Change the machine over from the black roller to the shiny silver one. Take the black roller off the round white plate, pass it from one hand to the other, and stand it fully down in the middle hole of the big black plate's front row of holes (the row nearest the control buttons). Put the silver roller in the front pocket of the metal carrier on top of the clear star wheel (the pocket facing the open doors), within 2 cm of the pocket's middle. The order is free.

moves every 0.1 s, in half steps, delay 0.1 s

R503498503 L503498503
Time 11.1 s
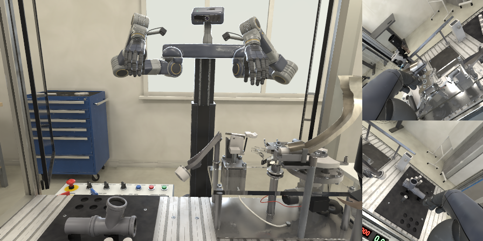C515 R462515491500600500499500400096t515488623i521606624m504606625r487607622l472604602e423511566 L569521476500600500501500600096t515512623i521394624m504394625r487393622l472396602e626514533

hold
Ri501500500r500489501l500498501
Ri502500500m501500500r500458494l502476507 L500500503
Rm502500500r502437467l506446496
Rm502500500r503452448l507440467
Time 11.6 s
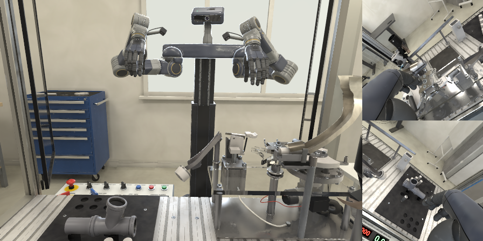C515 R462515491500600500499500400096t515488623i523605624m505606625r487574619l473587608e423510566 L569521476500600500501500600096t515512623i521394624m504394625r487393622l472396602e626514533

Ri501500500l505464455
Rr501497481l501491466
Rr500500496l500501485
Rr500500498l500501496
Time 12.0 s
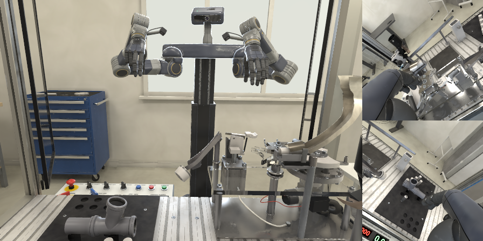C515 R462515491500600500499500400096t515488623i524605624m506606625r490539570l479538563e423510566 L569521476500600500501500600096t515512623i521394624m504394625r487393622l472396602e626514533

Rr500501496l500501498
Li501500500r500511501l500502501
Rr500500498 Li502500500m501500500r500542494l502524507
L503498503i502500500m502500500r502563467l506554496
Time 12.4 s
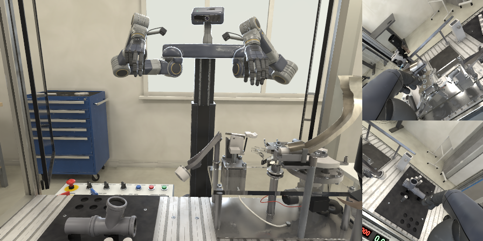C515 R462515491500600500499500400096t515488623i524605624m506606625r490540566l478539560e423510566 L569521476500600500501500600096t515512623i522395624m504394625r487402622l472398604e626514533

Lr503549448l507560467
Ll505536455
Ll501509466
Lr500500496l500499485
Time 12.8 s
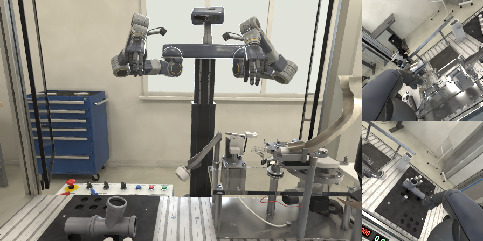C515 R462515491500600500499500400096t515488623i524605624m506606625r490540566l478539560e423510566 L569521476500600500501500600096t515512623i523394624m506394625r490461572l479463569e626514533

Lt500499500i500502501m500501500r500499495
L507504498499494501500t500491501i500512501m500509500
L518510490499484501500t500488501i500514501m500512500
L528514482497474503500t500486501i501511500m500512500
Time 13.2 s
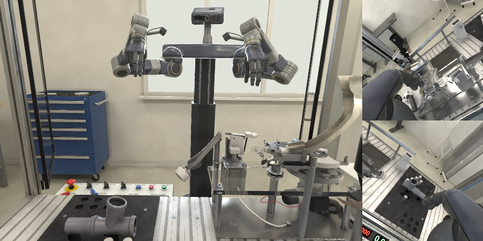C515 R462515491500600500499500400096t515488623i524605624m506606625r490540566l478539560e423510566 L570521475500600500497500600090t515506624i523403626m506400625r490460566l479462560e627514533

L533518479497468503500t500488500i501510500m500512500
L538520478497464503500t500487500i500511500m500512500
L536522477496464502500t500486500i500511500m500512500
L536522477496464502500t500499500i500501500m500504500
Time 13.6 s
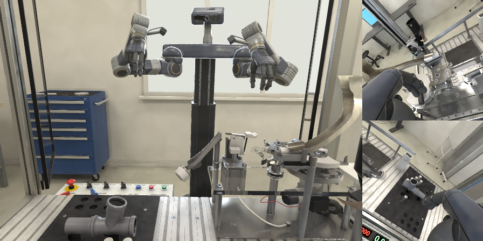C515 R462515491500600500499500400096t515488623i524605624m506606625r490540566l478539560e423510566 L577526470498600498473502596058t515490624i524418626m506416625r490460566l479462560e627516533

L536520477496464504500t500492499i500503499m500504499r500500499l500499499
L536520477496464504500t500498500i500505500m500504500r499500500e500500500
L536520477496464502500t500496500i500505500m500505500r500500501e494500497
L538520475496464502500t500496500m500502500r500500501e489504495
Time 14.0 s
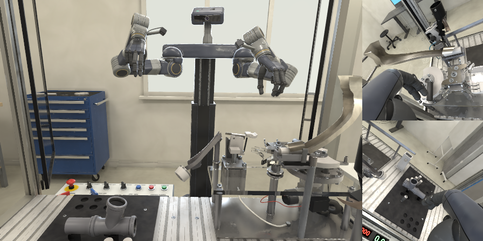C515 R462515491500600500499500400096t515488623i524605624m506606625r490540566l478539560e423511566 L585530464496600494448503585045t515483624i524423625m506422625r490460566l478461559e627518533

L536522477497464503500t501484498i499507499m500507499r500500497l501500498e489502495
L535522478497464503500t500496500i500503500m500502500r500500499l501500500
L533520477496464502500t500504500i500498500m501500500
L533522477496464502500
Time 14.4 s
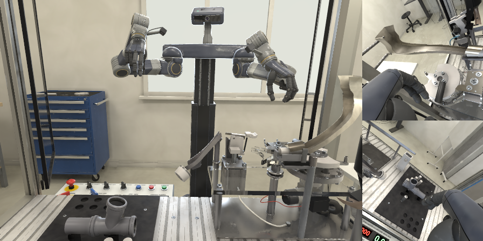C515 R462515491500600500499500400096t515488623i524605624m506606625r490540566l478539560e423511566 L592535458496600491426503568032t515475624i523428625m506427625r490460565l479461558e625518533

L533524477494464503500r500500501
L533526479496464504500
L529528481497464503500
L526530481496464502500
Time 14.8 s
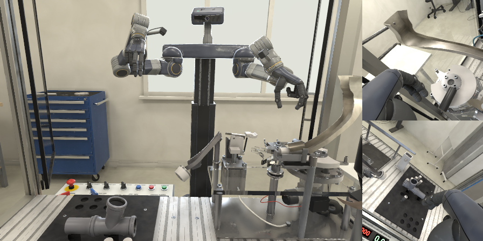C515 R462515491500600500499500400096t515488623i524605624m506606625r490540566l478539560e423511566 L599541452497599488411503545041t515481624i524424625m507425625r490460566l479461559e621519531

L524534481496464502500
L522538483496464504500
L519542483496464504500
L514544486496466502500
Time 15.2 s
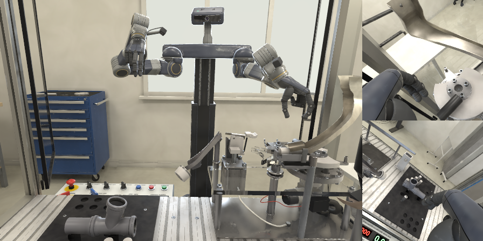C515 R462515491500600500499500400096t515488623i524605624m506606625r490540566l478539560e423510566 L604549447498599484402501519041t515481624i524424625m507425625r490460566l479461559e613520529

L510544490496470502500
L506540494496474502500
L503532497499480501500
L501518501499488501500
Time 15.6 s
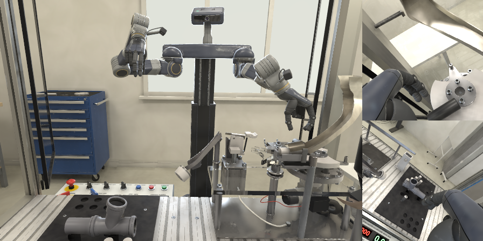C515 R462515490500600500499500400096t515488623i524605624m506606625r490540566l478539560e423511566 L606559444501598482400500497041t515481624i524424625m507425625r490460566l479461559e604521527

L502506504
hold
hold
hold
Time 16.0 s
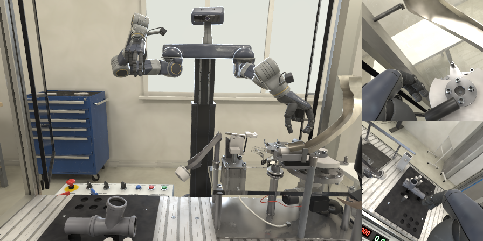C515 R462515491500600500499500400096t515488623i524605624m506606625r490540566l478539560e423511566 L606560444501598482400500493041t515481624i524424625m507425625r490460566l479461559e601520527

hold
hold
L502498507
hold
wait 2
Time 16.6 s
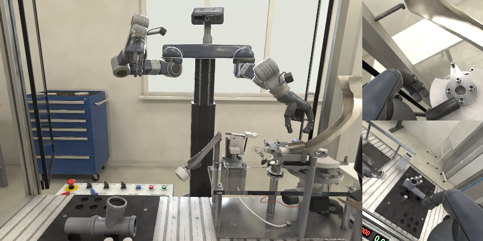C515 R462515491500600500499500400096t515488623i524605624m506606625r490540566l478539560e423511566 L606560444501598482400500494041t515481624i524424625m507425625r490460566l479461559e602521527

L504514501
L504528498497500500500
L504536498
L506534497497502500500
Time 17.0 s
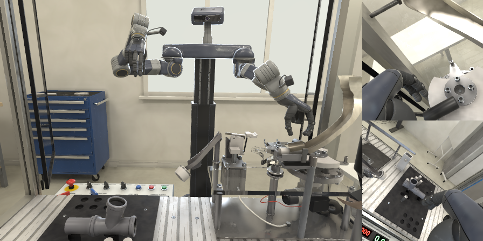C515 R462515491500600500499500400096t515488623i524605624m506606625r490540566l478539560e423511566 L606563444501598481400500493041t515481624i524424625m507425625r490460566l479461559e602522527

L504530498
L503522500497502500500
L501512501
L503504503499500499500
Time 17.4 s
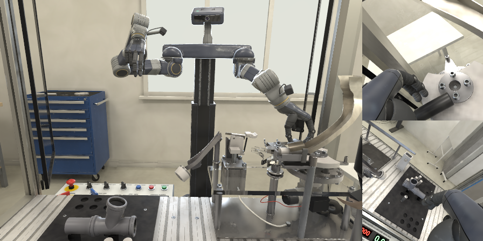C515 R462515490500600500499500400096t515488623i524605624m506606625r490540566l478539560e423511566 L607570442501598480400500495041t515481624i524424625m507425625r490460566l479461559e601526527

L502498504
hold
Lt500496500i500504500m500503500
Lt500488500i500512500m500511500
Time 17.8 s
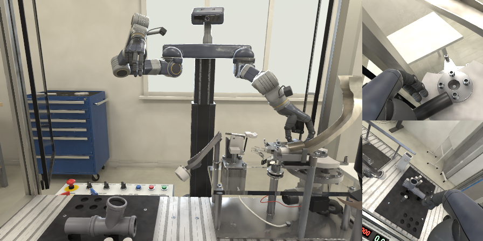C515 R462515491500600500499500400096t515488623i524605624m506606625r490540566l478539560e423511566 L607571442501598479400500495041t515481624i524424625m507425625r490460566l479461559e601526527

Li500512500m500511500
Lt500490500i500510500m500510500
Lt500499500i500501500m499501500r500500499
Lt500495498i499501499m499501499r500500497l500500498
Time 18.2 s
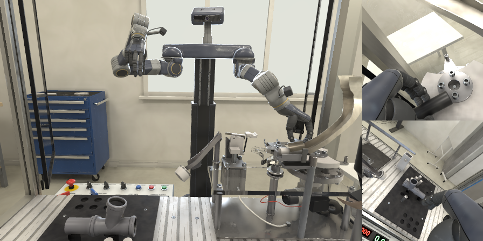C515 R462515491500600500499500400096t515488623i524605624m506606625r490540566l478539560e423511566 L607571442501598479400500495021t515472624i524436626m507435625r490460566l479461559e601526527

hold
Lt501492498i500505499m500504499r500500497l500500497
Lt501494499r500500497
Lr500500497l501499498
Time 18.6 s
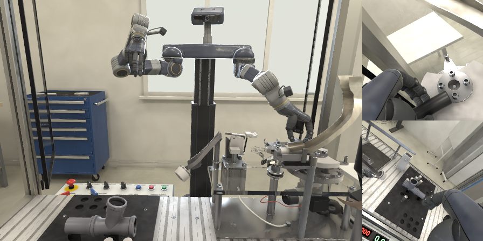C515 R462515490500600500499500400096t515488623i524605624m506606625r490540566l478539560e423511566 L607571442501598479400500495020t515471624i523435625m506435625r490460563l479461557e601526527

Lt500493499i499504499r500500497l501499498
Rt500504501i500493501m500496500 L502496504l500499498
Rt500512501i500485501m500488500 L503484506499504501500
Ri500486500m500488500 L502470507497508503500r500499498l500499498e528494505
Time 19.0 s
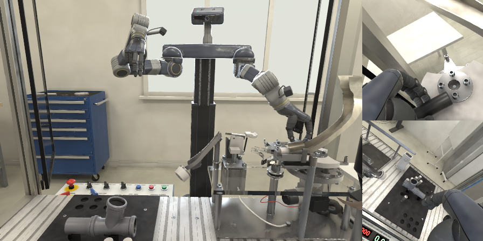C515 R462515491500600500499500400096t515489623i524603625m506605625r490540566l478539560e423511566 L607571442501598479400500495020t515471624i524436625m506436625r490460560l479459554e601526527

Rt500513500i500489500m500488500 L500452511494514506500e547492506
Rt500512500i500488500m500488500 L493438513492520506500
Rt500513500i500488500m500488500 L479436513489526509500r499498499
Rt500513500i500489500m500488500 L462440511488532510500
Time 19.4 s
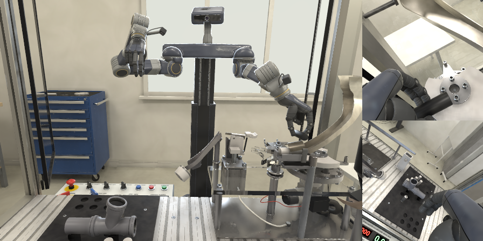C515 R462515490500600500499500400066t515505624i524585625m506589625r490540566l478539560e423510566 L606561443496597475400497505020t515471624i523436625m506436625r490459558l479459552e611525529

Rt500511500i500495500m500489500 L446456510488534510500
Rt500503500i500496500m500495500 L432472507486534512500
Rt500502500i500498500m500496500 L424484505488532513500e506514506
R503500500 L421490505489532512500e502514504
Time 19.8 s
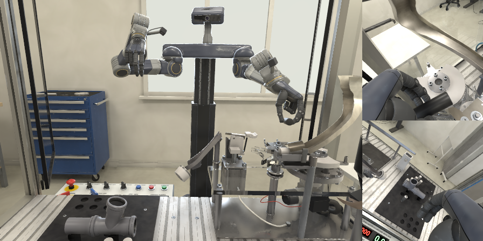C515 R462515491500600500499500400041t515518624i524574625m506575625r490540566l478539560e423510566 L594551445481593469405491530020t515471624i523436625m506436625r490458557l479458552e618528531

R514504486500498492500t500508499i500496499m500495499r500500498l501500498 L421492505488534510500e497518503
R525510468501498482500t500502500i500499500m500499500r500500499l501500500 L421492505486534512500e496520504
R536516454501496473500i500501500m500501500 L419494503486534512500e496518504
R541518445502496469500r500500501 L419494503486534512500
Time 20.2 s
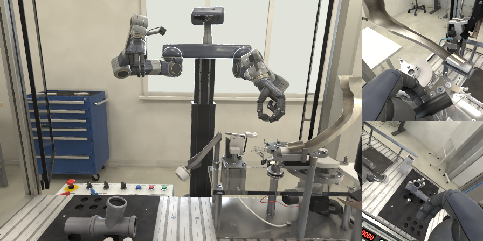C515 R465516487507600501500500400034t515523624i524571625m506571625r490540565l479539559e425512564 L575549446466588467416488554020t515471624i523436625m506436625r490458557l479458552e618531532

R544520442502496466500 L419494503486534512500
R545520441502494466500 L419492503486534512500
R545520444501494467500 L418492505486534512500
R545520444501496467500 L421492505486534512500e484512499
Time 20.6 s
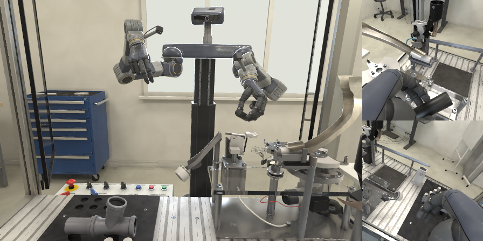C515 R474520474531595503505502400037t515521624i524573625m506573625r490540566l479539560e431519555 L556548446450581469434488574020t515471624i523436625m506436625r490458557l479458552e615536533

R545520444501496467500 L421494505486534512500e484510499
R545522441501496467500 L419492503486532512500e477510498
R545522441502496466500 L421492502486532512500e473510496
R544522442502496466500 L421494502488534510500e472506495
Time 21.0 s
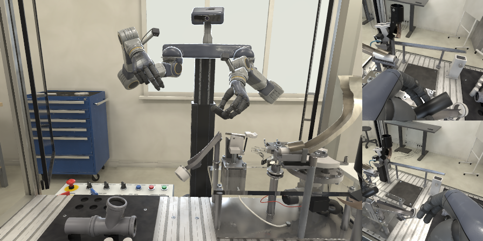C515 R485525460553584506509502400037t515521624i524573625m506573625r490540566l479539560e439525547 L538546446437574476456492589020t515471624i523436625m506436625r490458557l479458552e612538532

R541520448501496470500 L425494503488532510500e472504495
R537516455499498475500 L431492503489528512500
R532512467501498479500 L448492503492522509500
R523510475501498484500 L463494504492516506500
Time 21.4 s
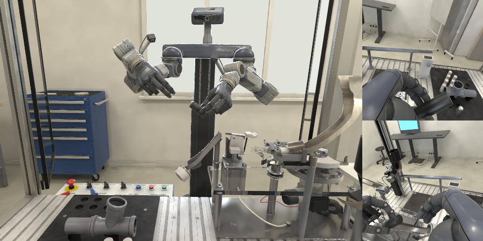C515 R494529448571570509513501401037t515521624i524573625m506573625r490540566l479539560e449528540 L520545447427567486479497598020t515471624i523436625m506436625r490458557l479458552e606539532

R512504490 L482496505
R506498500 L497498503499502501500
hold
hold
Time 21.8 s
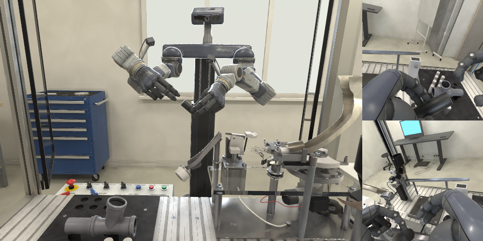C515 R497530444576564511514500401037t515521624i524573625m506573625r490540566l479539560e453528538 L515544447424565489486500599020t515471624i523436625m506436625r490458557l479458552e603540531

hold
hold
R503498506
R504496507
L503498503
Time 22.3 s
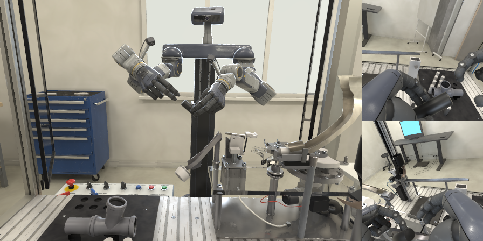C515 R497530445576565510513500401037t515521624i524573625m506573625r490540566l479539560e453528538 L515544447424565489486500599020t515471624i523436625m506436625r490458557l479458552e603540531

hold
hold
R514512505
R528524508
R536530509
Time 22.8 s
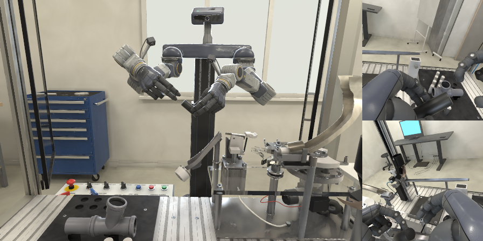C515 R498531445576565510513500401037t515521624i524573625m506573625r490540566l479539560e453529538 L515544447424565489486500599020t515471624i523436625m506436625r490458557l479458552e603540531

R534528508
R528522508e504512501
R523516508 Lt502492498
R511508505
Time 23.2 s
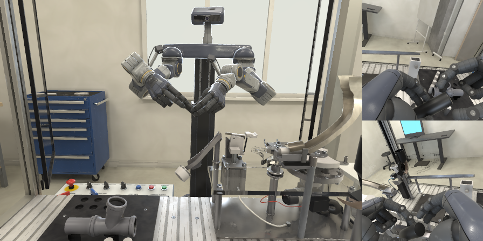C515 R505537446576565511514500401037t515521624i524573625m506573625r490540566l479539560e454534539 L515544447424565489486500599020t515471624i523436625m506436625r490458557l479458552e603540531

R506502503
R503498503
hold
Rt500504500i500496500m500496500
Rt500512500i500489500m500488500
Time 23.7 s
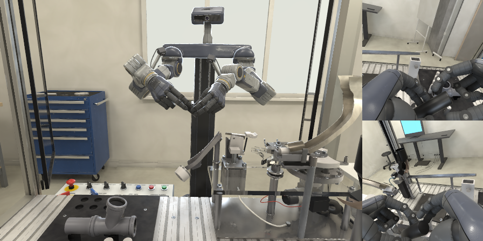C515 R507538446576565510513500401037t515521624i524573625m506573625r490540566l479539560e454535539 L515544447424565489486500599020t515471624i524436626m506436625r490458557l479458552e603540531

Rt500512500i500489500m500488500
Rt500503499i500499499m500499499l500500499
Rt500504498i499499499m500500498r500500497l500500497
Rt501505498
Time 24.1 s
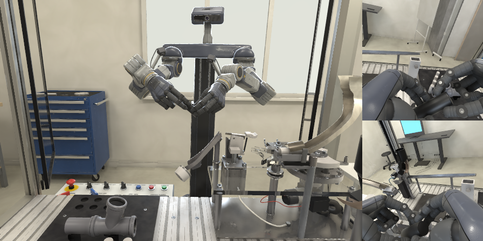C515 R506538446576565510513500401020t515530625i524565625m506564625r490540566l479539560e454535539 L515544447424565489486500599020t515471624i524436625m506436625r490458557l479458552e603540531

Ri500497500m500497500r500500497l500500497
Rr500500497l500500498
Rr500500497l501501498 Lt500493498
Rt500504499r500500497l501501498
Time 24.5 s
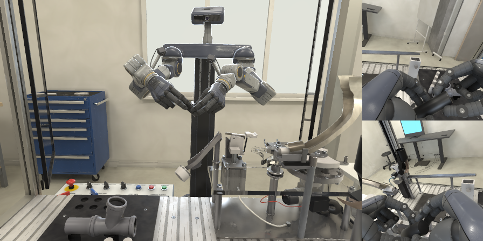C515 R507538446576565510513500401019t515531623i524565625m506564625r490540562l479540556e454535539 L515544447424565489486500599020t516471624i524436625m506436625r490458557l479458552e603540531

Ri499497499l500501498
Rr500501498l500500498 Lt500494499i500503499
Rt500505499l500501498 Lt500498500i500501500m500501500
Lt500501500i500499500m500499500
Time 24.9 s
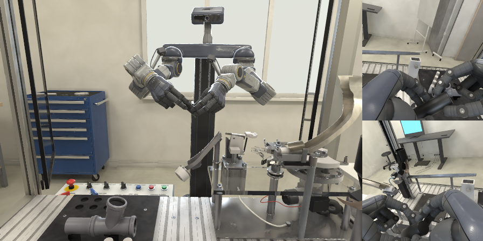C515 R507538446576565510513500401018t515531623i523564625m506564625r491540559l479541553e454535539 L515544447424565489486500599020t515471624i524436625m506436625r490458557l479458552e603540531

Rr499501499 Lt500502500i500498500m500498500
Lt500503500i500496500m500496500
Lt500504500i500495500m500495500
Lt500506500i500493500m500493500r500501504l500500502
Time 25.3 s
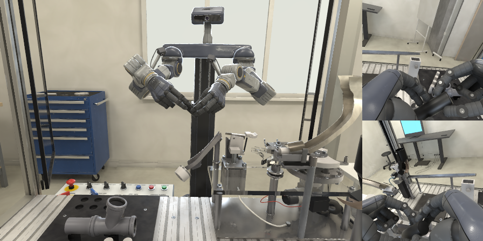C515 R506539446576565510513500401018t515531624i523565625m506564625r490541558l479542552e454535539 L515544447424565489486500599027t515474625i524433626m506433625r490458557l479458552e603540531

Ll500500503
Ll501502505
Lr500500502l500501503
R500496503 Lr500500502
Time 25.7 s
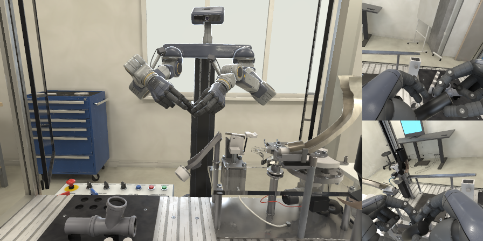C515 R506538446576565510513500401018t515531624i523565625m506564625r490541558l479542552e454535539 L515544447424565489486500599038t515479624i524427626m506427625r490459561l479460556e603540531

R487486502 Lr500500502l500500502
R470472499 Lr500500502
R453460497500500503500 Lr500500502
R442458494500502506500
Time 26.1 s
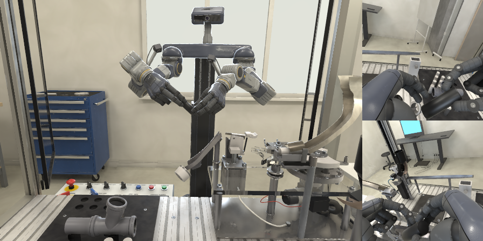C515 R502535446576565510513500401018t515531624i523565625m506564625r490541558l479542552e453533539 L515544447424565489486500599038t515480624i524427626m506427625r490459564l478460558e603540531

R429472496500506514500 Lr500501501l501501501
R418492499501510523500 Lr500501501
R417510500501512528500
R421520502501514531500e478474506 L500494503r500500501
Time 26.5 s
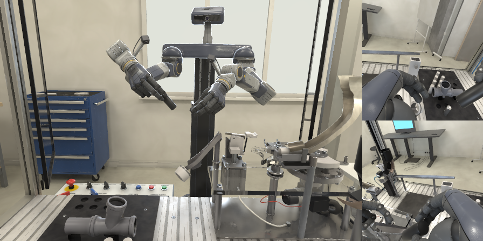C515 R485531444567574507508502400018t515531624i523565625m506564625r490541558l479542552e450524539 L515544447424565489486500599038t515480624i524427626m506427625r490460565l479461559e603540531

R424524502502514532500e479476510 L500472503501500499500
R424522502502514532500 L499446504501500496500
R424522502502514532500m500497499r500501499 L497424506501498493500
R426522502502514532500 L497412506501498490500
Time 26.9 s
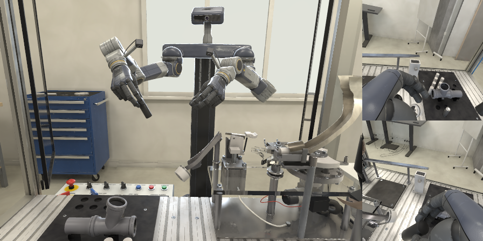C515 R467537444548587503497505400018t515531624i523565625m506564625r490541558l479542552e445520542 L514536447426566490486500599038t515480624i524427626m506427625r490460566l479461560e602536530

R426524502499514533500 L496404504501498490500e477424484
R425524500499514533500 L494404506501498490500e476420488
R425526500502514532500 L496404507501498490500
R428524500502514532500 L497404506500498492500
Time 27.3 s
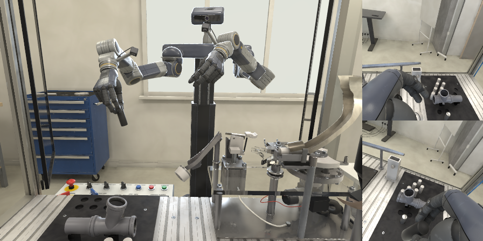C515 R448543443526597499485504401018t515531624i523564625m506564625r490542557l479542552e442518544 L513516447431572489485500599038t515480624i524427626m506427625r490460566l479461560e597520526

R434522500502512530500 L497412506501498493500
R441518501501510525500e500492500 L497426506501498493500
R456514502500508520500e501494499 L499442504500498494500
R468510502499508516500e501494496 L502456504
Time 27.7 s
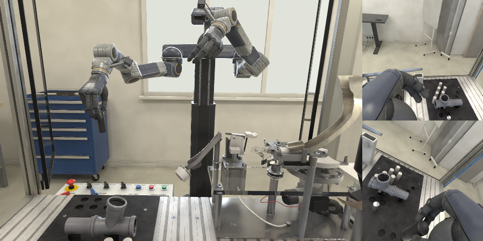C515 R433549443506600500476501403018t515531624i523564625m506564625r490542557l479542552e441517544 L512499448436576489483500599038t515480624i524427626m506427625r490460566l479461560e590505526

R484504502500504508500 L502476504500500497500
hold
L504498504
R504498504499500501500
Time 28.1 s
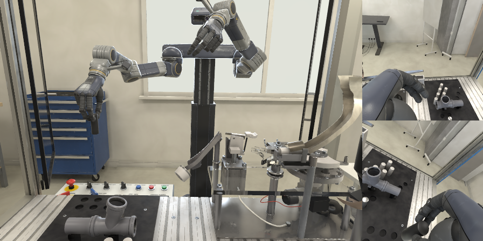C515 R429550443501600500473500404018t515531624i523564625m506564625r490542557l479542552e440516545 L512495448437577489483500599038t515480624i524427626m506427625r490460566l479461560e586500528

hold
hold
R502498504
L503500503
R503500503 L503502503
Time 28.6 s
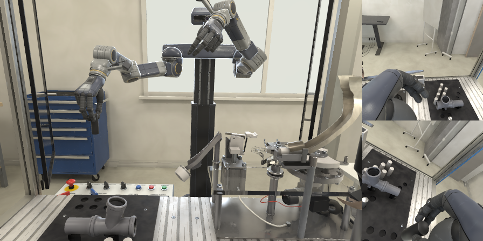C515 R429550443500600499473500404018t515531624i523564625m506564625r490542557l479542552e440516545 L512495448437577489483500599038t515480624i524427626m506427625r490460566l479461560e587500528

R503506503t500504499e510508493 L503508503e499506501
R504516504e508518494 L503518503e499516501
R503526506e506526494 L503526503e497526503
R502534504e506534494 L503536503e496536502
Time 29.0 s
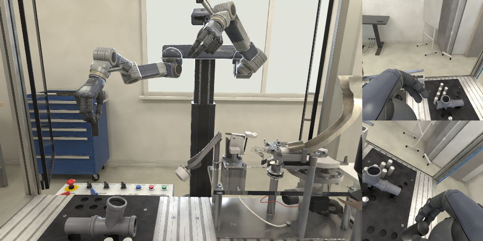C515 R430552443500600500473500404018t515531624i523564625m506564625r490542557l479542552e440519545 L512497448437577489483500599038t515480624i524427626m506427625r490460566l479461560e587501527

R502542504500500500500e507540493 L504542504e497544500
R503546503e507544496 L503548506e500548500
R503546503e507546496 L503548503e500548500
R503536503e506538494 L503536503e497538500
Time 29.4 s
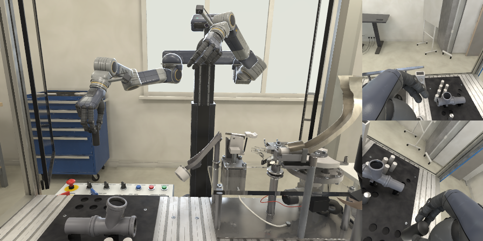C515 R429561443500600500473500404018t515531624i523564625m506564625r490542557l479542552e440527545 L512507448437577489483500599038t515480624i524427626m506427625r490460566l479461560e587511527

R504530504e506530494 L504530504e496532502
R504532504e506534494 L503534506e496536502
R502538504e506540494 L504538504e496540502
R503540503e506542494 L503540503e494542500
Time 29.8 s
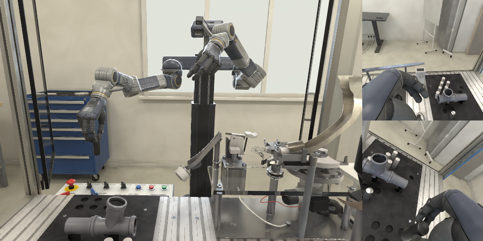C515 R430570443500600500473500404018t515531624i523564625m506564625r490542557l479542552e440536545 L512515448437577489483500599038t515480624i524427626m506427625r490460566l479461560e588519527

R503538503e506540494 L503540503e494540500
R503538503e506540494 L502540504e496540502
R502540504e506542494 L502540504e496542502
R502540504e506542494 L503542503e497544500
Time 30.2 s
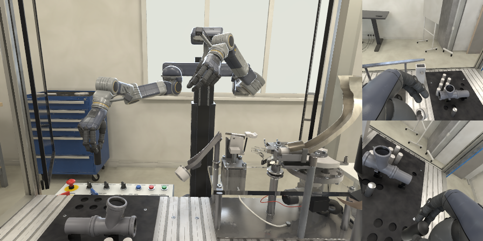C515 R429579443500600500473500404018t515531624i523564625m506564625r490542557l479542552e440545545 L512524448437577489483500599038t515480624i524427626m506427625r490460566l479461560e587528527

R502534504e506536494 L503536503e497538500
R503528503e506530494 L503530503e496532502
R504532504e506534494 L504532504e496534502
R503538503e506540494 L503538506e497540500
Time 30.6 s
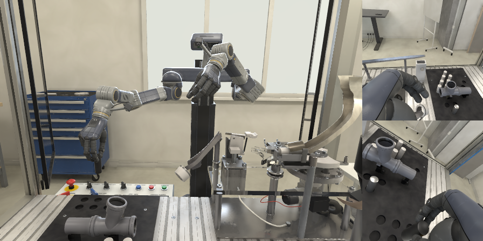C515 R429587443500600500474500404018t515531624i523564625m506564625r490542557l479542552e440553545 L512533448437577489483500599038t515480624i524427626m506427625r490460566l479461560e587537527

R503538503e506538494 L502538504e497540500
R503534503e504534496 L503536503e497536500
R503532503e504534496 L503534503e496534502
R502536504e506540494 L503536503e496540502
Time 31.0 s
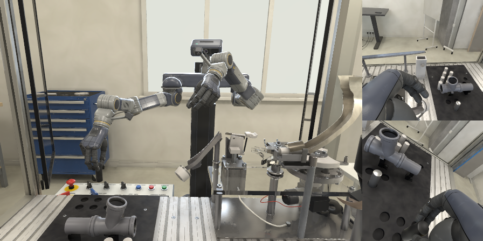C515 R430596443500600500474500404018t515531624i523564625m506564625r490542557l479542552e440562545 L512541448437577489483500599038t515480624i524427626m506427625r490460566l479461560e588545527

R502534504e506536494 L503534503e494538500
R503530503e504532496 L502532504e497532500
R503530503e504532496 L502532504e497532500
R503528503e506530494 L503530503e496532502
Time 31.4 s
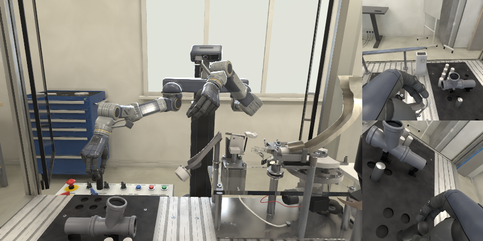C515 R429604443500600500473500404018t515531624i523564625m506564625r490542557l479542552e440570545 L512549448437577489483500599038t515480624i524427626m506427625r490460566l479461560e587553527

R503524503e506530494 L503526503e493528502
R502516504e506524494 L503516503e492520503
L502506504
hold
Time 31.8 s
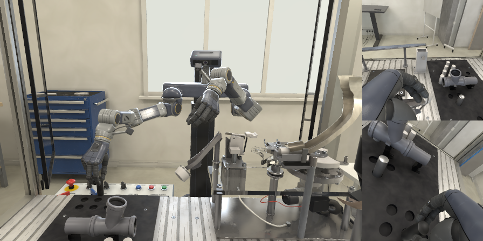C515 R430610443500600500473500404018t515531624i523564625m506564625r490542557l479542552e440576545 L512555448437577489483500599038t515480624i524427626m506427625r490460566l479461560e587559527

hold
R503500503
hold
R501500501
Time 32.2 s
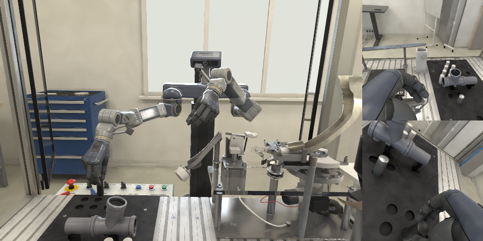C515 R429610443500600500473500404018t515531624i523564625m506564625r490542557l479542552e440576545 L512555448437577489483500599038t515480624i524427626m506427625r490460566l479461560e587559527

R497506500
R493514496 L503498503
R493518493
R496514496
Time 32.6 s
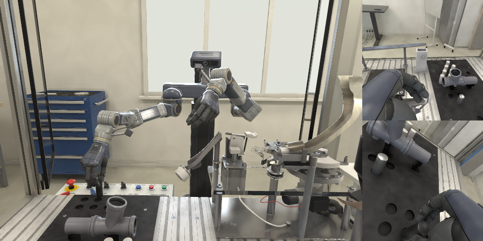C515 R428611442500600500473500404018t515531624i523564625m506564625r490542557l479542552e441577544 L512555448437577489483500599038t515480624i524427626m506427625r490460566l479461560e587559527

R497508500
R499506501
R500506503
R502506504
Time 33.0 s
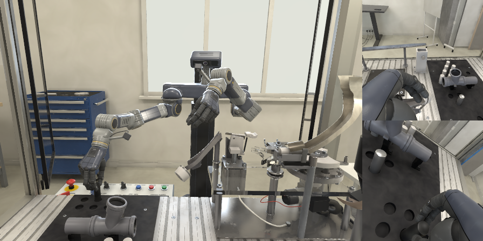C515 R427614441500600500473500404018t515531624i523564625m506564625r490542557l479542552e442577543 L512555448437577489483500599038t515480624i524427626m506427625r490460566l479461560e587559528

R503508503 L503500503
R503510503
R503506503
R502502504
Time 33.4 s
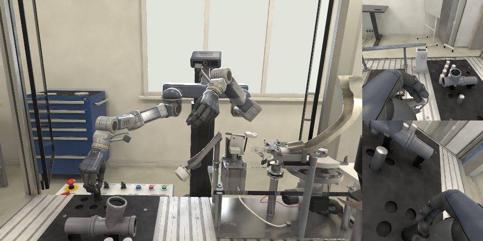C515 R427616441500600500473500404018t515531624i523564625m506564625r490542557l479542552e442579543 L512555448437577489483500599038t515480624i524427626m506427625r490460566l479461560e587559527

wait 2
R503500503t500503500i500498500m500497499
Rt500501500i500499500m500499500
Rt500499500i500501500m500501500
Rt500499500i500502500m500502500
Rt500497500i500503500m500504500
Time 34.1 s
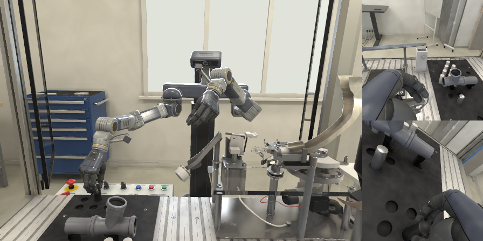C515 R427617441500600500473500404020t515530624i524565625m506564625r490542557l479542552e442579543 L512555448437577489483500599038t515480624i524427626m506427625r490460566l479461560e587559527

Rt500496500i500504500m500505500
Rt500491500i500508500m500509500r500498502l500499502
Rt500492500r500499504l500500503
Ri500505500l500498505
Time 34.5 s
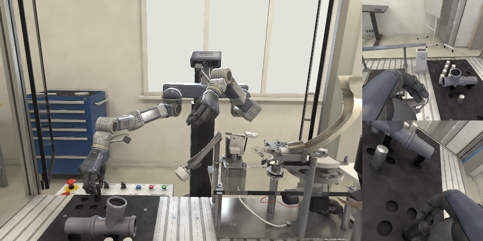C515 R427617441500600500473500404031t515525624i524570625m506571625r490542558l479541552e442579543 L512555448437577489483500599038t515480624i524427626m506427625r490460566l479461560e587559527

Rt500497500r500500502l500500503
Rr500500502l500500502
R502480504r500500502l500500502
R503460503r500500502
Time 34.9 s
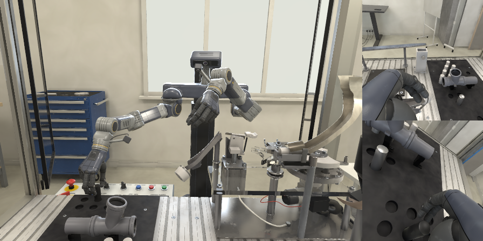C515 R427617441500600500473500404041t514519624i524575625m506575625r490541562l478540557e442579543 L512555448437577489483500599038t515480624i524427626m506427625r490460566l479461560e587559527

R510440498497500500500r500500502
R517432491496500502500r500500502
R536444474487500505500r500500502l501499501
R557468455478500506500
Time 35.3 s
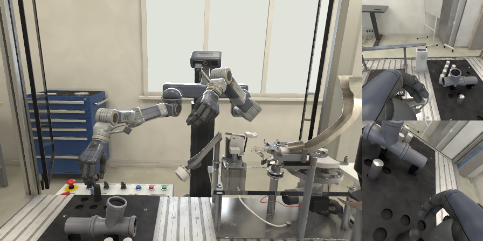C515 R428606440500600498473498404041t514519624i524575625m506575625r490541564l478540558e444573542 L512555448437577489483500599038t515480624i524427626m506427625r490460566l479461560e587559527

R569488445473498508500r500499501
R572494442473498508500e527510484
R571494443473500508500
R571494443472500506500
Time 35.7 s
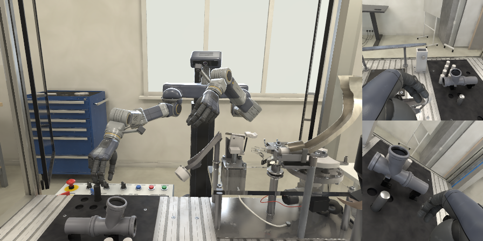C515 R441602427495598480475480405041t514519624i524575625m506575625r490540566l479539559e448575539 L512555448437577489483500599038t515480624i524427626m506427625r490460566l479461560e587559528

R565502449475498506500
R553514456480498506500
R536522468487500505500
R522526480493500502500
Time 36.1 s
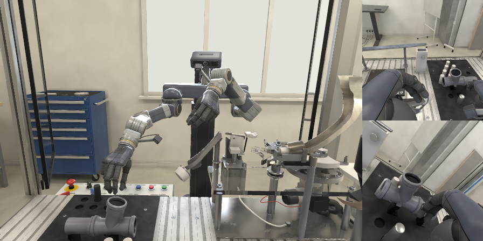C515 R455602414491593464477462410041t514519624i524575625m506575625r490540566l479539559e456577535 L512555448437577489483500599038t515480624i524427626m506427625r490460566l479461560e587559528

R508518491
R503506500
hold
hold
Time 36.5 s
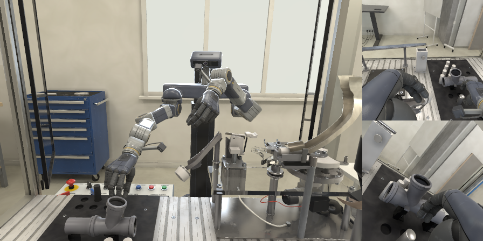C515 R457607411490592461477460411041t514519624i524575625m506575625r490540566l479539559e460579533 L512555448437577489483500599038t515480624i524427626m506427625r490460566l479461560e587559528

R503512503
R503528500
R503534500
R503532500
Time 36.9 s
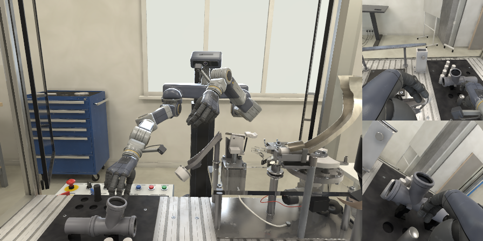C515 R457610411490591461477460411041t514519624i524575625m506575625r490540566l479539559e461580532 L512555448437577489483500599038t515480624i524427626m506427625r490460566l479461560e587559528

R503526500
R501520501
R503510503
hold
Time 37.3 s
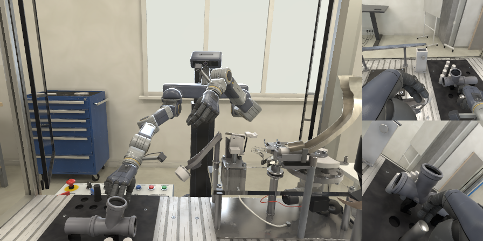C515 R457616410490591461477460411041t514519624i524575625m506575625r490540566l479539559e463583532 L512555448437577489483500599038t515480624i524427626m506427625r490460566l479461560e587559528

R503498506499500501500
hold
hold
hold
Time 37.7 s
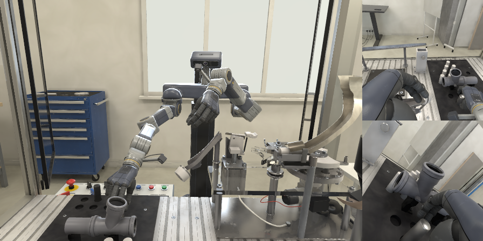C515 R457617410490591460477459412041t514519624i524575625m506575625r490540566l479539559e463583532 L512555448437577489483500599038t515480624i524427626m506427625r490460566l479461560e587559528

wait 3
R503496506
hold
hold
R502498504
R500498503
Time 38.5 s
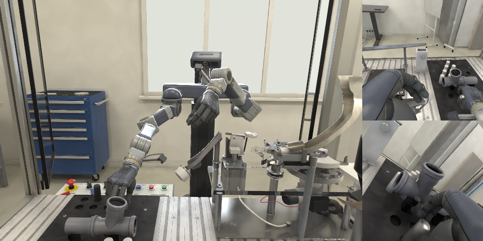C515 R457617410489591460477459412041t514519624i524575625m506575625r490540566l479539559e463583532 L512555448437577489483500599038t515480624i524427626m506427625r490460566l479461560e587559528

R499500501
R499502501
hold
hold
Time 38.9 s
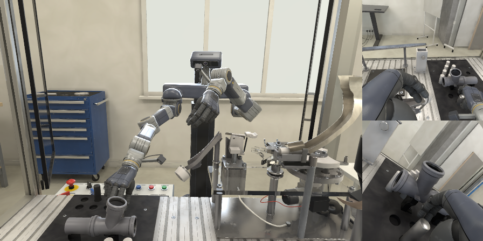C515 R457617409490591461477459412041t514519624i524575625m506575625r490540566l479539559e464583532 L512555448437577489483500599038t515480624i524427626m506427625r490460566l479461560e587559528

hold
Rt501508500i500492500m500492500
Rt501512500i500489500m500489500
Rt500511500i500489500m500489500
Rt499500500i500499500m500499500
Rt500503499i500499499m500499499r500501499l500500499
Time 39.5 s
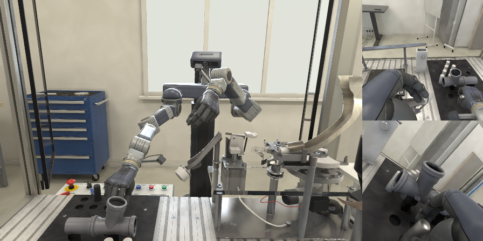C515 R457617409490591460477459412022t515528624i524565625m506565625r490540566l479539559e464583532 L512555448437577489483500599038t515480624i524427626m506427625r490460566l479461560e587559528

Rt501505498r500500497l501500497
Rt501506498i499497499m500497499
Rt500505499r500500497l501500497
R503496506t500504500r500500497
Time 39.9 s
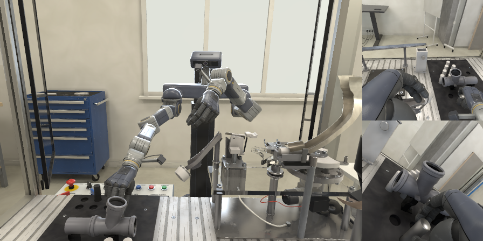C515 R457617409490591461477459412021t515529623i524566625m506565625r490540563l479539557e464583532 L512555448437577489483500599038t515480624i524427626m506427625r490460566l479461560e587559528

Ri500497500r500500497l500500498
Rt500505499r500500497l500501498
R502492504i500497500m500497500r500501498l500501498
R503484506
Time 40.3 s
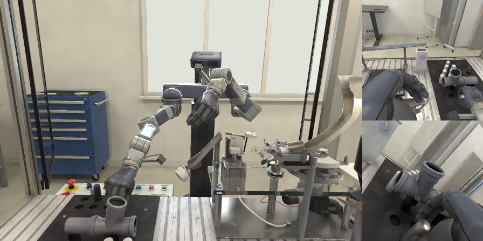C515 R457617409490591461477459412021t515529624i524565625m506565625r490540560l479539554e464583532 L512555448437577489483500599038t515480624i524427626m506427625r490460566l479461560e587559528

R503474506
R502468507t500507499i500496499m500497499r500501499l500501499
R503458508500500497500
R504446510m500497499
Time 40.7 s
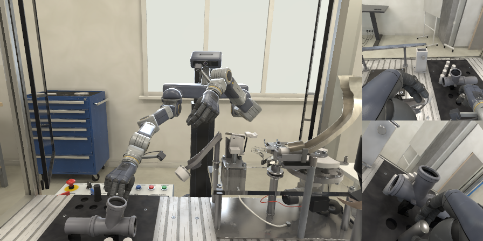C515 R457613409490591461477459412019t515530624i524564625m506563625r490541559l479540553e463581532 L512555448437577489483500599038t515480624i524427626m506427625r490460566l479461560e587559528

R507430518500498494500i499496499r499501499e480472506
R516416529501492484500t501506498m500496499e466468512
R522408538501488476500
R526406542501486470500
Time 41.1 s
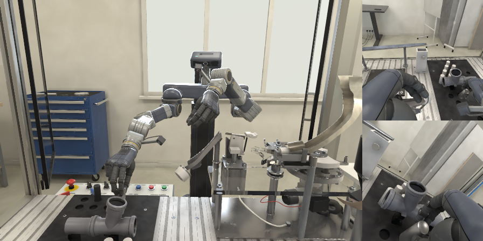C515 R458599412496592461477461411018t515530624i524563625m506563625r490542558l478541552e457576534 L512555448437577489483500599038t515480624i524427626m506427625r490460566l479461560e587559528

R528410546501486467500
R531410546501484467500
R531412546501484467500
R531412546501484467500
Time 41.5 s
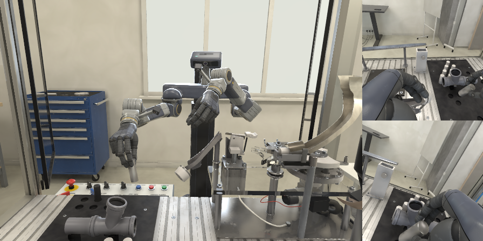C515 R465580421521590462478466409018t515530624i524563625m506562625r490542557l478541552e450572538 L512555448437577489483500599038t515480624i524427626m506427625r490460566l479461560e587559528

R529412545501484467500e492474506
R531412543501484467500
R531412543501486467500
R531414543501486467500
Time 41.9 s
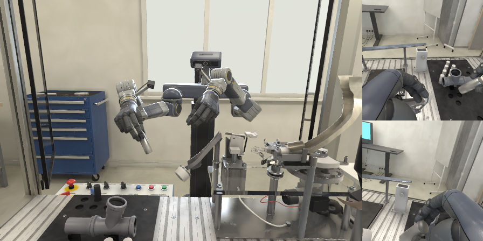C515 R472560431547582466481471406018t515530624i524563625m506562625r490542557l478541552e447568540 L512555448437577489483500599038t515480624i524427626m506427625r490460566l479461560e587559528

R532416545501484467500
R536420546501484467500
R548442543502486472500
R562474537501490479500e494518503
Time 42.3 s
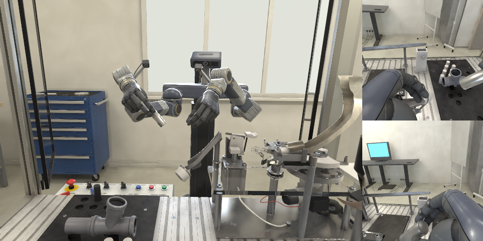C515 R480542440569567472485475404018t515530624i524563625m506562625r490542557l478541552e447564540 L512555448437577489483500599038t515480624i524427626m506427625r490460566l479461560e587559528

R561502528500494486500
R547520517
R531518508
R516508504500498500500
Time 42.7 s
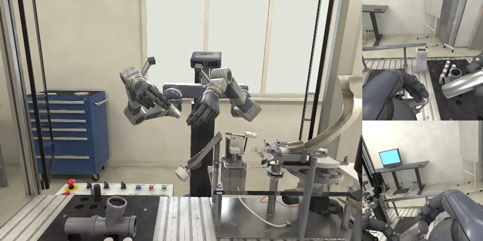C515 R492540446577559476487477403018t515530624i524563625m506562625r490542557l478541552e445570541 L512555448437577489483500599038t515480624i524427626m506427625r490460566l479461560e587559528

hold
R502498504
hold
R504500501503496500500
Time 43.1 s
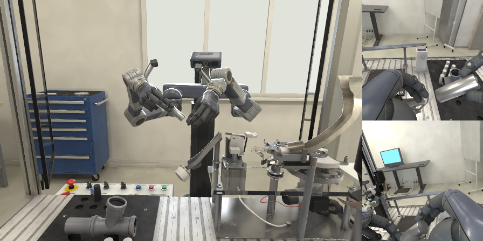C515 R494542446577559477488477403018t515530624i524563625m506562625r490542557l478541552e445571541 L512555448437577489483500599038t515480624i524427626m506427625r490460566l479461560e587559528

R508504500508490500500
R517508500513484501500
R525516499517478502500
R533520504514482500500
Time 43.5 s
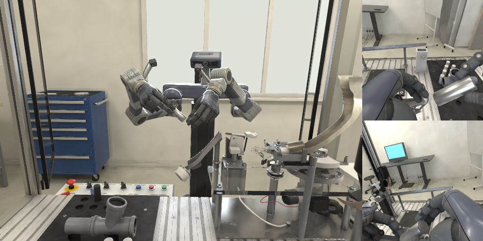C515 R495543446578561485495483402018t515530624i524563625m506562625r490542557l478541552e449568539 L512555448437577489483500599038t515480624i524427626m506427625r490460566l479461560e587559528

R536524506506492500500
R531524508
R526518508
R517512508500500500500
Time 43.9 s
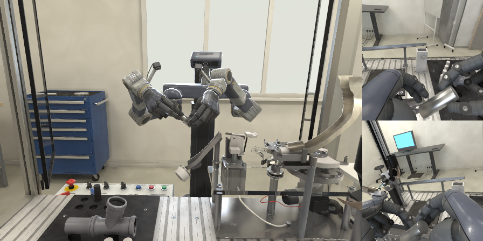C515 R502548447579561496503489401018t515530624i524563625m506562625r490542557l478541552e453569536 L512555448437577489483500599038t515480624i524427626m506427625r490460566l479461560e587559528

hold
R503500503
R503498503
hold
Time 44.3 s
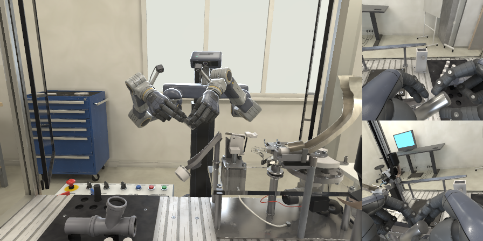C515 R504550447579561496503489401018t515530624i524563625m506562625r490542557l478541552e452571536 L512555448437577489483500599038t515480624i524427626m506427625r490460566l479461560e587559528

Lt500491500i500509500m500509500
Lt500488500i500513500m500512500
Lt500494500i500506500m500506500
Lt501495499i499503499m500502499r500500499l500500499
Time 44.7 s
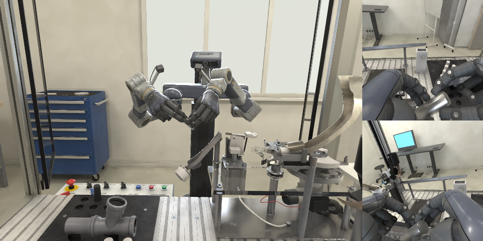C515 R504550447579561496503489401018t515530624i524563625m506562625r490542557l478541552e452571536 L512555448437577489483500599021t515472625i524436626m506435626r490460566l479461560e587559528

Lt501493497m500502498r500500497l500500497
Lt501493498l501500497
Lt500493499i500504499m500504499r500500497
Lr500500497l501499498
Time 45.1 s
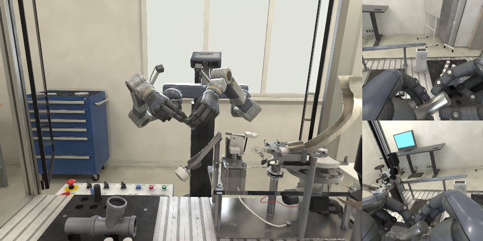C515 R504550447579561496503489401018t515530624i524563625m506562625r490542557l478541552e452571536 L512555448437577489483500599020t515471624i523435625m506435625r490460563l479461557e587559528

Ll500500498
Lr500500497l500500498
Ll500500498
Rt500503500i500498500m500499500
Rt501500500i500499500m500499500 Lr500499498l500499499
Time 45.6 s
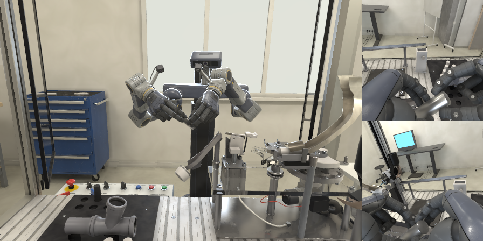C515 R504550447579561496503489401018t515529624i524563625m506562625r490542557l478541552e452571536 L512555448437577489483500599020t515471625i524436625m507435625r490460559l479460554e587559528

Rt500499500i500502500m500502500
Rt500498500i500503500m500503500
Rt500497500i500504500m500504500 Lt501493498r500499499l500499499
Rt500496500i500505500m500506500r500500502l500500502
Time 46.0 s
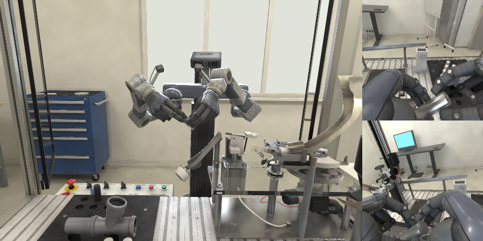C515 R504550447579561496503489401023t515527624i524565625m506565625r490542557l478541552e452571536 L512555448437577489483500599020t515471625i524436625m507435625r490459558l478459553e587559528

Rl500500503
Rr501497504l500500503
Ri500501500r500497504l501498503
Rl501498503
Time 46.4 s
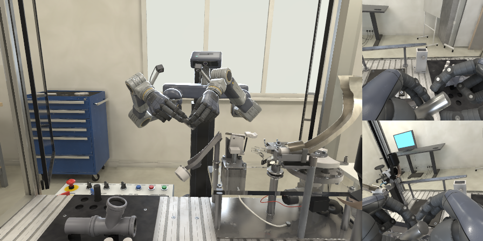C515 R504550447579561496503489401031t515524624i524570625m506570625r490540561l478541555e452571536 L512555448437577489483500599020t515471624i524436625m507435625r490458557l478459552e587559528

Rr500500502l501499503
Rr500500502l500500502e514506491
Rl500500502e524516487
Rr500501501e531514485
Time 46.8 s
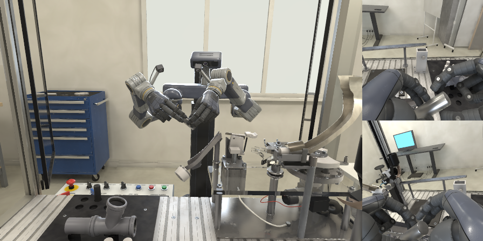C515 R504550447579561496503489401031t515524624i524570625m506570625r490539564l479539559e453572536 L512555448437577489483500599020t515471624i524436625m507435625r490458557l478459552e586560528

R501496501r500501501e529512487 L504496504e496500499
R476480499r500501501e521486490 L524486507496498496500e514496500
R446456498 L548470507490498490500e531490499
R421444507 L575466505484498485500e551492499
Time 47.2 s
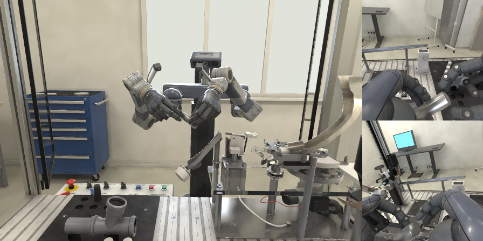C515 R500548446579561496503489401031t515524624i524570625m506570625r490540566l478539560e458573533 L515553448439578487482503598020t515471624i524436625m507435625r490458557l478459552e588559528

R413448519 L588472504480496478500e564498503
R414462526 L595488499475496474500
R420474532 L592496496475496474500
R436482530 L589502494477496472500
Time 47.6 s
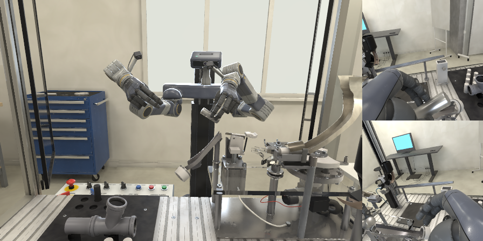C515 R481538450579561496503489401031t515524624i524570625m506570625r490540566l478539560e454560537 L535549447453584472482522596020t515471624i524436625m507435625r490458557l478459552e601559528

R452486524 L588502495475496471500e564512511
R475492518 L588502495474496472500e570510517
L590504495475496474500
R503498503 L590504495475496474500
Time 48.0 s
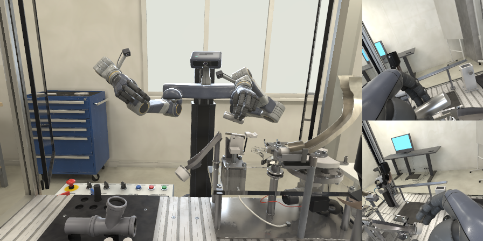C515 R472536454579561496503489401031t515524624i524570625m506570625r490540566l478539560e450556540 L554550445472584454486544589020t515471624i524436625m507436625r490458557l478459552e617562530

L589504494475496474500
L589506494475494474500
L588512495475494474500e559522531
L571530496480496478500
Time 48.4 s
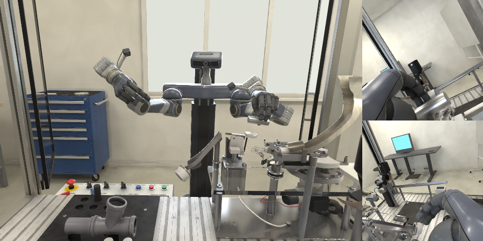C515 R472536454579561496504489401031t515524624i524570625m506570625r490540566l478539560e450556540 L574551442491578438493562578020t515471624i524436625m507436625r490458557l478459552e630567535

L551548496485498483500
L528554497491500492500
L511548497497500497500
L501536499
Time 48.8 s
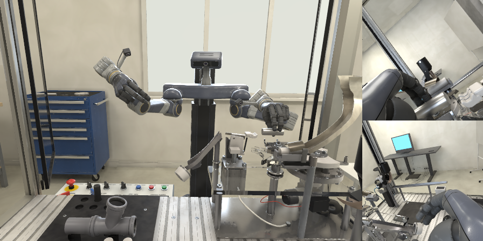C515 R472536454579561496504489401031t515524624i524570625m506570625r490540566l478539560e450556540 L584561441499572431499569572020t515471624i524436625m507436625r490458557l478459552e639575541

L500526500e501512501
L500520503
L500516503
L501510501
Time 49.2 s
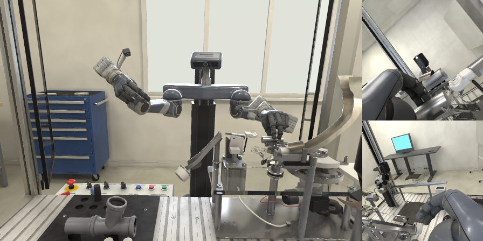C515 R472536454579561496504489401031t515524624i524570625m506570625r490540566l478539560e450556540 L584567440500572431499569572020t515471624i524436625m507436625r490458557l478459552e640579542

R502500504
L500502503
hold
hold
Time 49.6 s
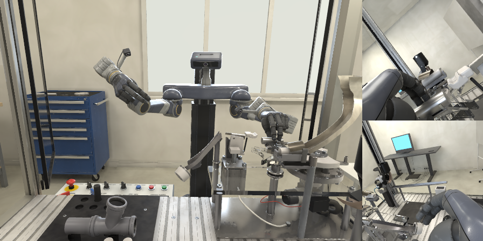C515 R472536454579561496503489401031t515524624i524570625m506570625r490540566l478539560e450556540 L584568440500572431499569572020t515470624i524436625m507435625r490458557l478459552e640580542

hold
hold
R501500501
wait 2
R502500504 Lt501495499i500503499
Lt500498500i500501500m500501500
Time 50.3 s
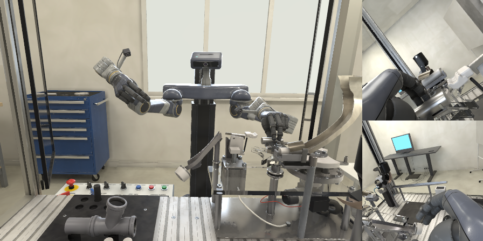C515 R472536454579561496504489401031t515524624i524570625m506570625r490540566l478539560e450556540 L584568440500572431499569572020t515470624i524436625m507435625r490458557l478459552e640580542

Lt500501500i500499500m500499500
Lt500502500i500498500m500498500
Lt500503500i500497500m500497500
Lt500504500i500496500m500496500
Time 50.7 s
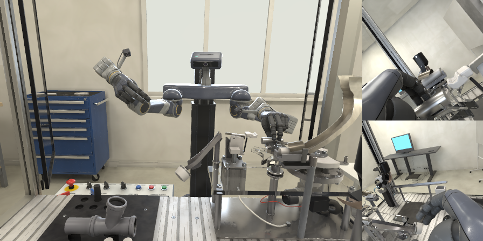C515 R472536454579561496503489401031t515524624i524570625m506570625r490540566l478539560e450556540 L584568440500572431499569572023t515472624i524434626m507433626r490458557l478459552e640580542

Lt500504500i500496500r500500502l500500502
Lt500503500r500500504l500500503
Lt500502500r500501503l501502505
Lr500503504l500501503
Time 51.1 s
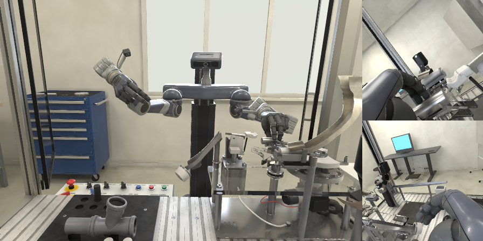C515 R472536454579561496503489401031t515524624i524570625m506570625r490540566l478539560e450556540 L584568440500572431499569572031t515476624i524429626m507430626r490458559l478459554e640580542

Lr500502504
L502492507l500500502
L502484516
L501474525r500499501
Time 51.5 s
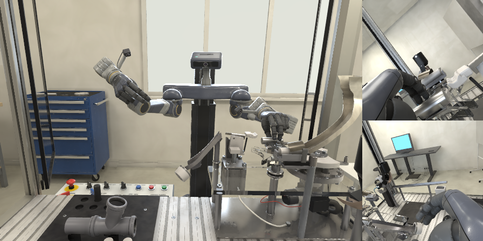C515 R472536454579561496503489401031t515524624i524570625m506570625r490540566l478539560e450556540 L584568440500572431499569572033t515477624i524429626m507429626r490461564l478460557e640580542

L501464531r500499501
L501448531r500499501l501501501
L501432531e503458500
L499426524e500450500
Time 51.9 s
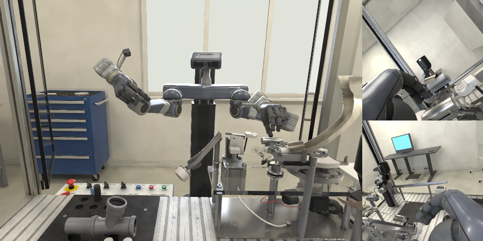C515 R472536454579561496504489401031t515524624i524570625m506570625r490540566l478539560e450556540 L584560446500572431499569572033t515477624i524429626m507429626r490460565l478460559e642576543

L500430517e494454497
L502444513e494468497
L500456511e494476497
L502474507e494486497
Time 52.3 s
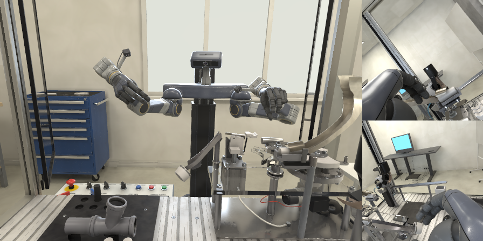C515 R472536454579561496503489401031t515524624i524570625m506570625r490540566l478539560e450557540 L584546450500572431499569572033t515477624i524429626m507429626r490460566l479461559e641567543

L500490503e496494499
hold
L500498503
hold
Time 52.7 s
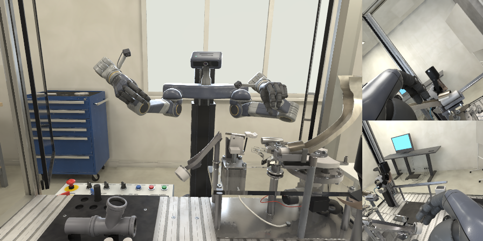C515 R472536454579561496503489401031t515524624i524570625m506570625r490540566l478539560e450556540 L584542450500572431499569572033t515477624i524429626m507429626r490460566l479461559e641564543

hold
hold
hold
hold
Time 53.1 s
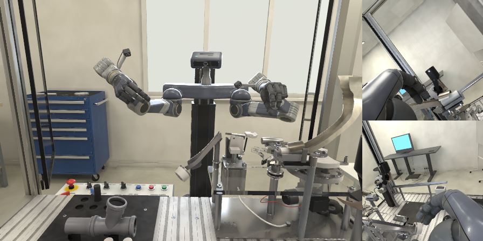C515 R472536454579561496503489401031t515524624i524570625m506570625r490540566l478539560e450556540 L584542450500572431499569572033t515477624i524429626m507429626r490460566l479461559e641564543

hold
hold
hold
hold
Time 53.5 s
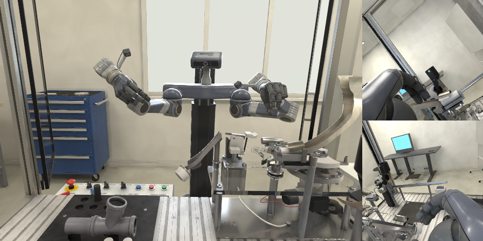C515 R472536454579561496503489401031t515524624i524570625m506570625r490540566l478539560e450556540 L584542450500572431499569572033t515477624i524429626m507429626r490460566l479461559e641564543

done
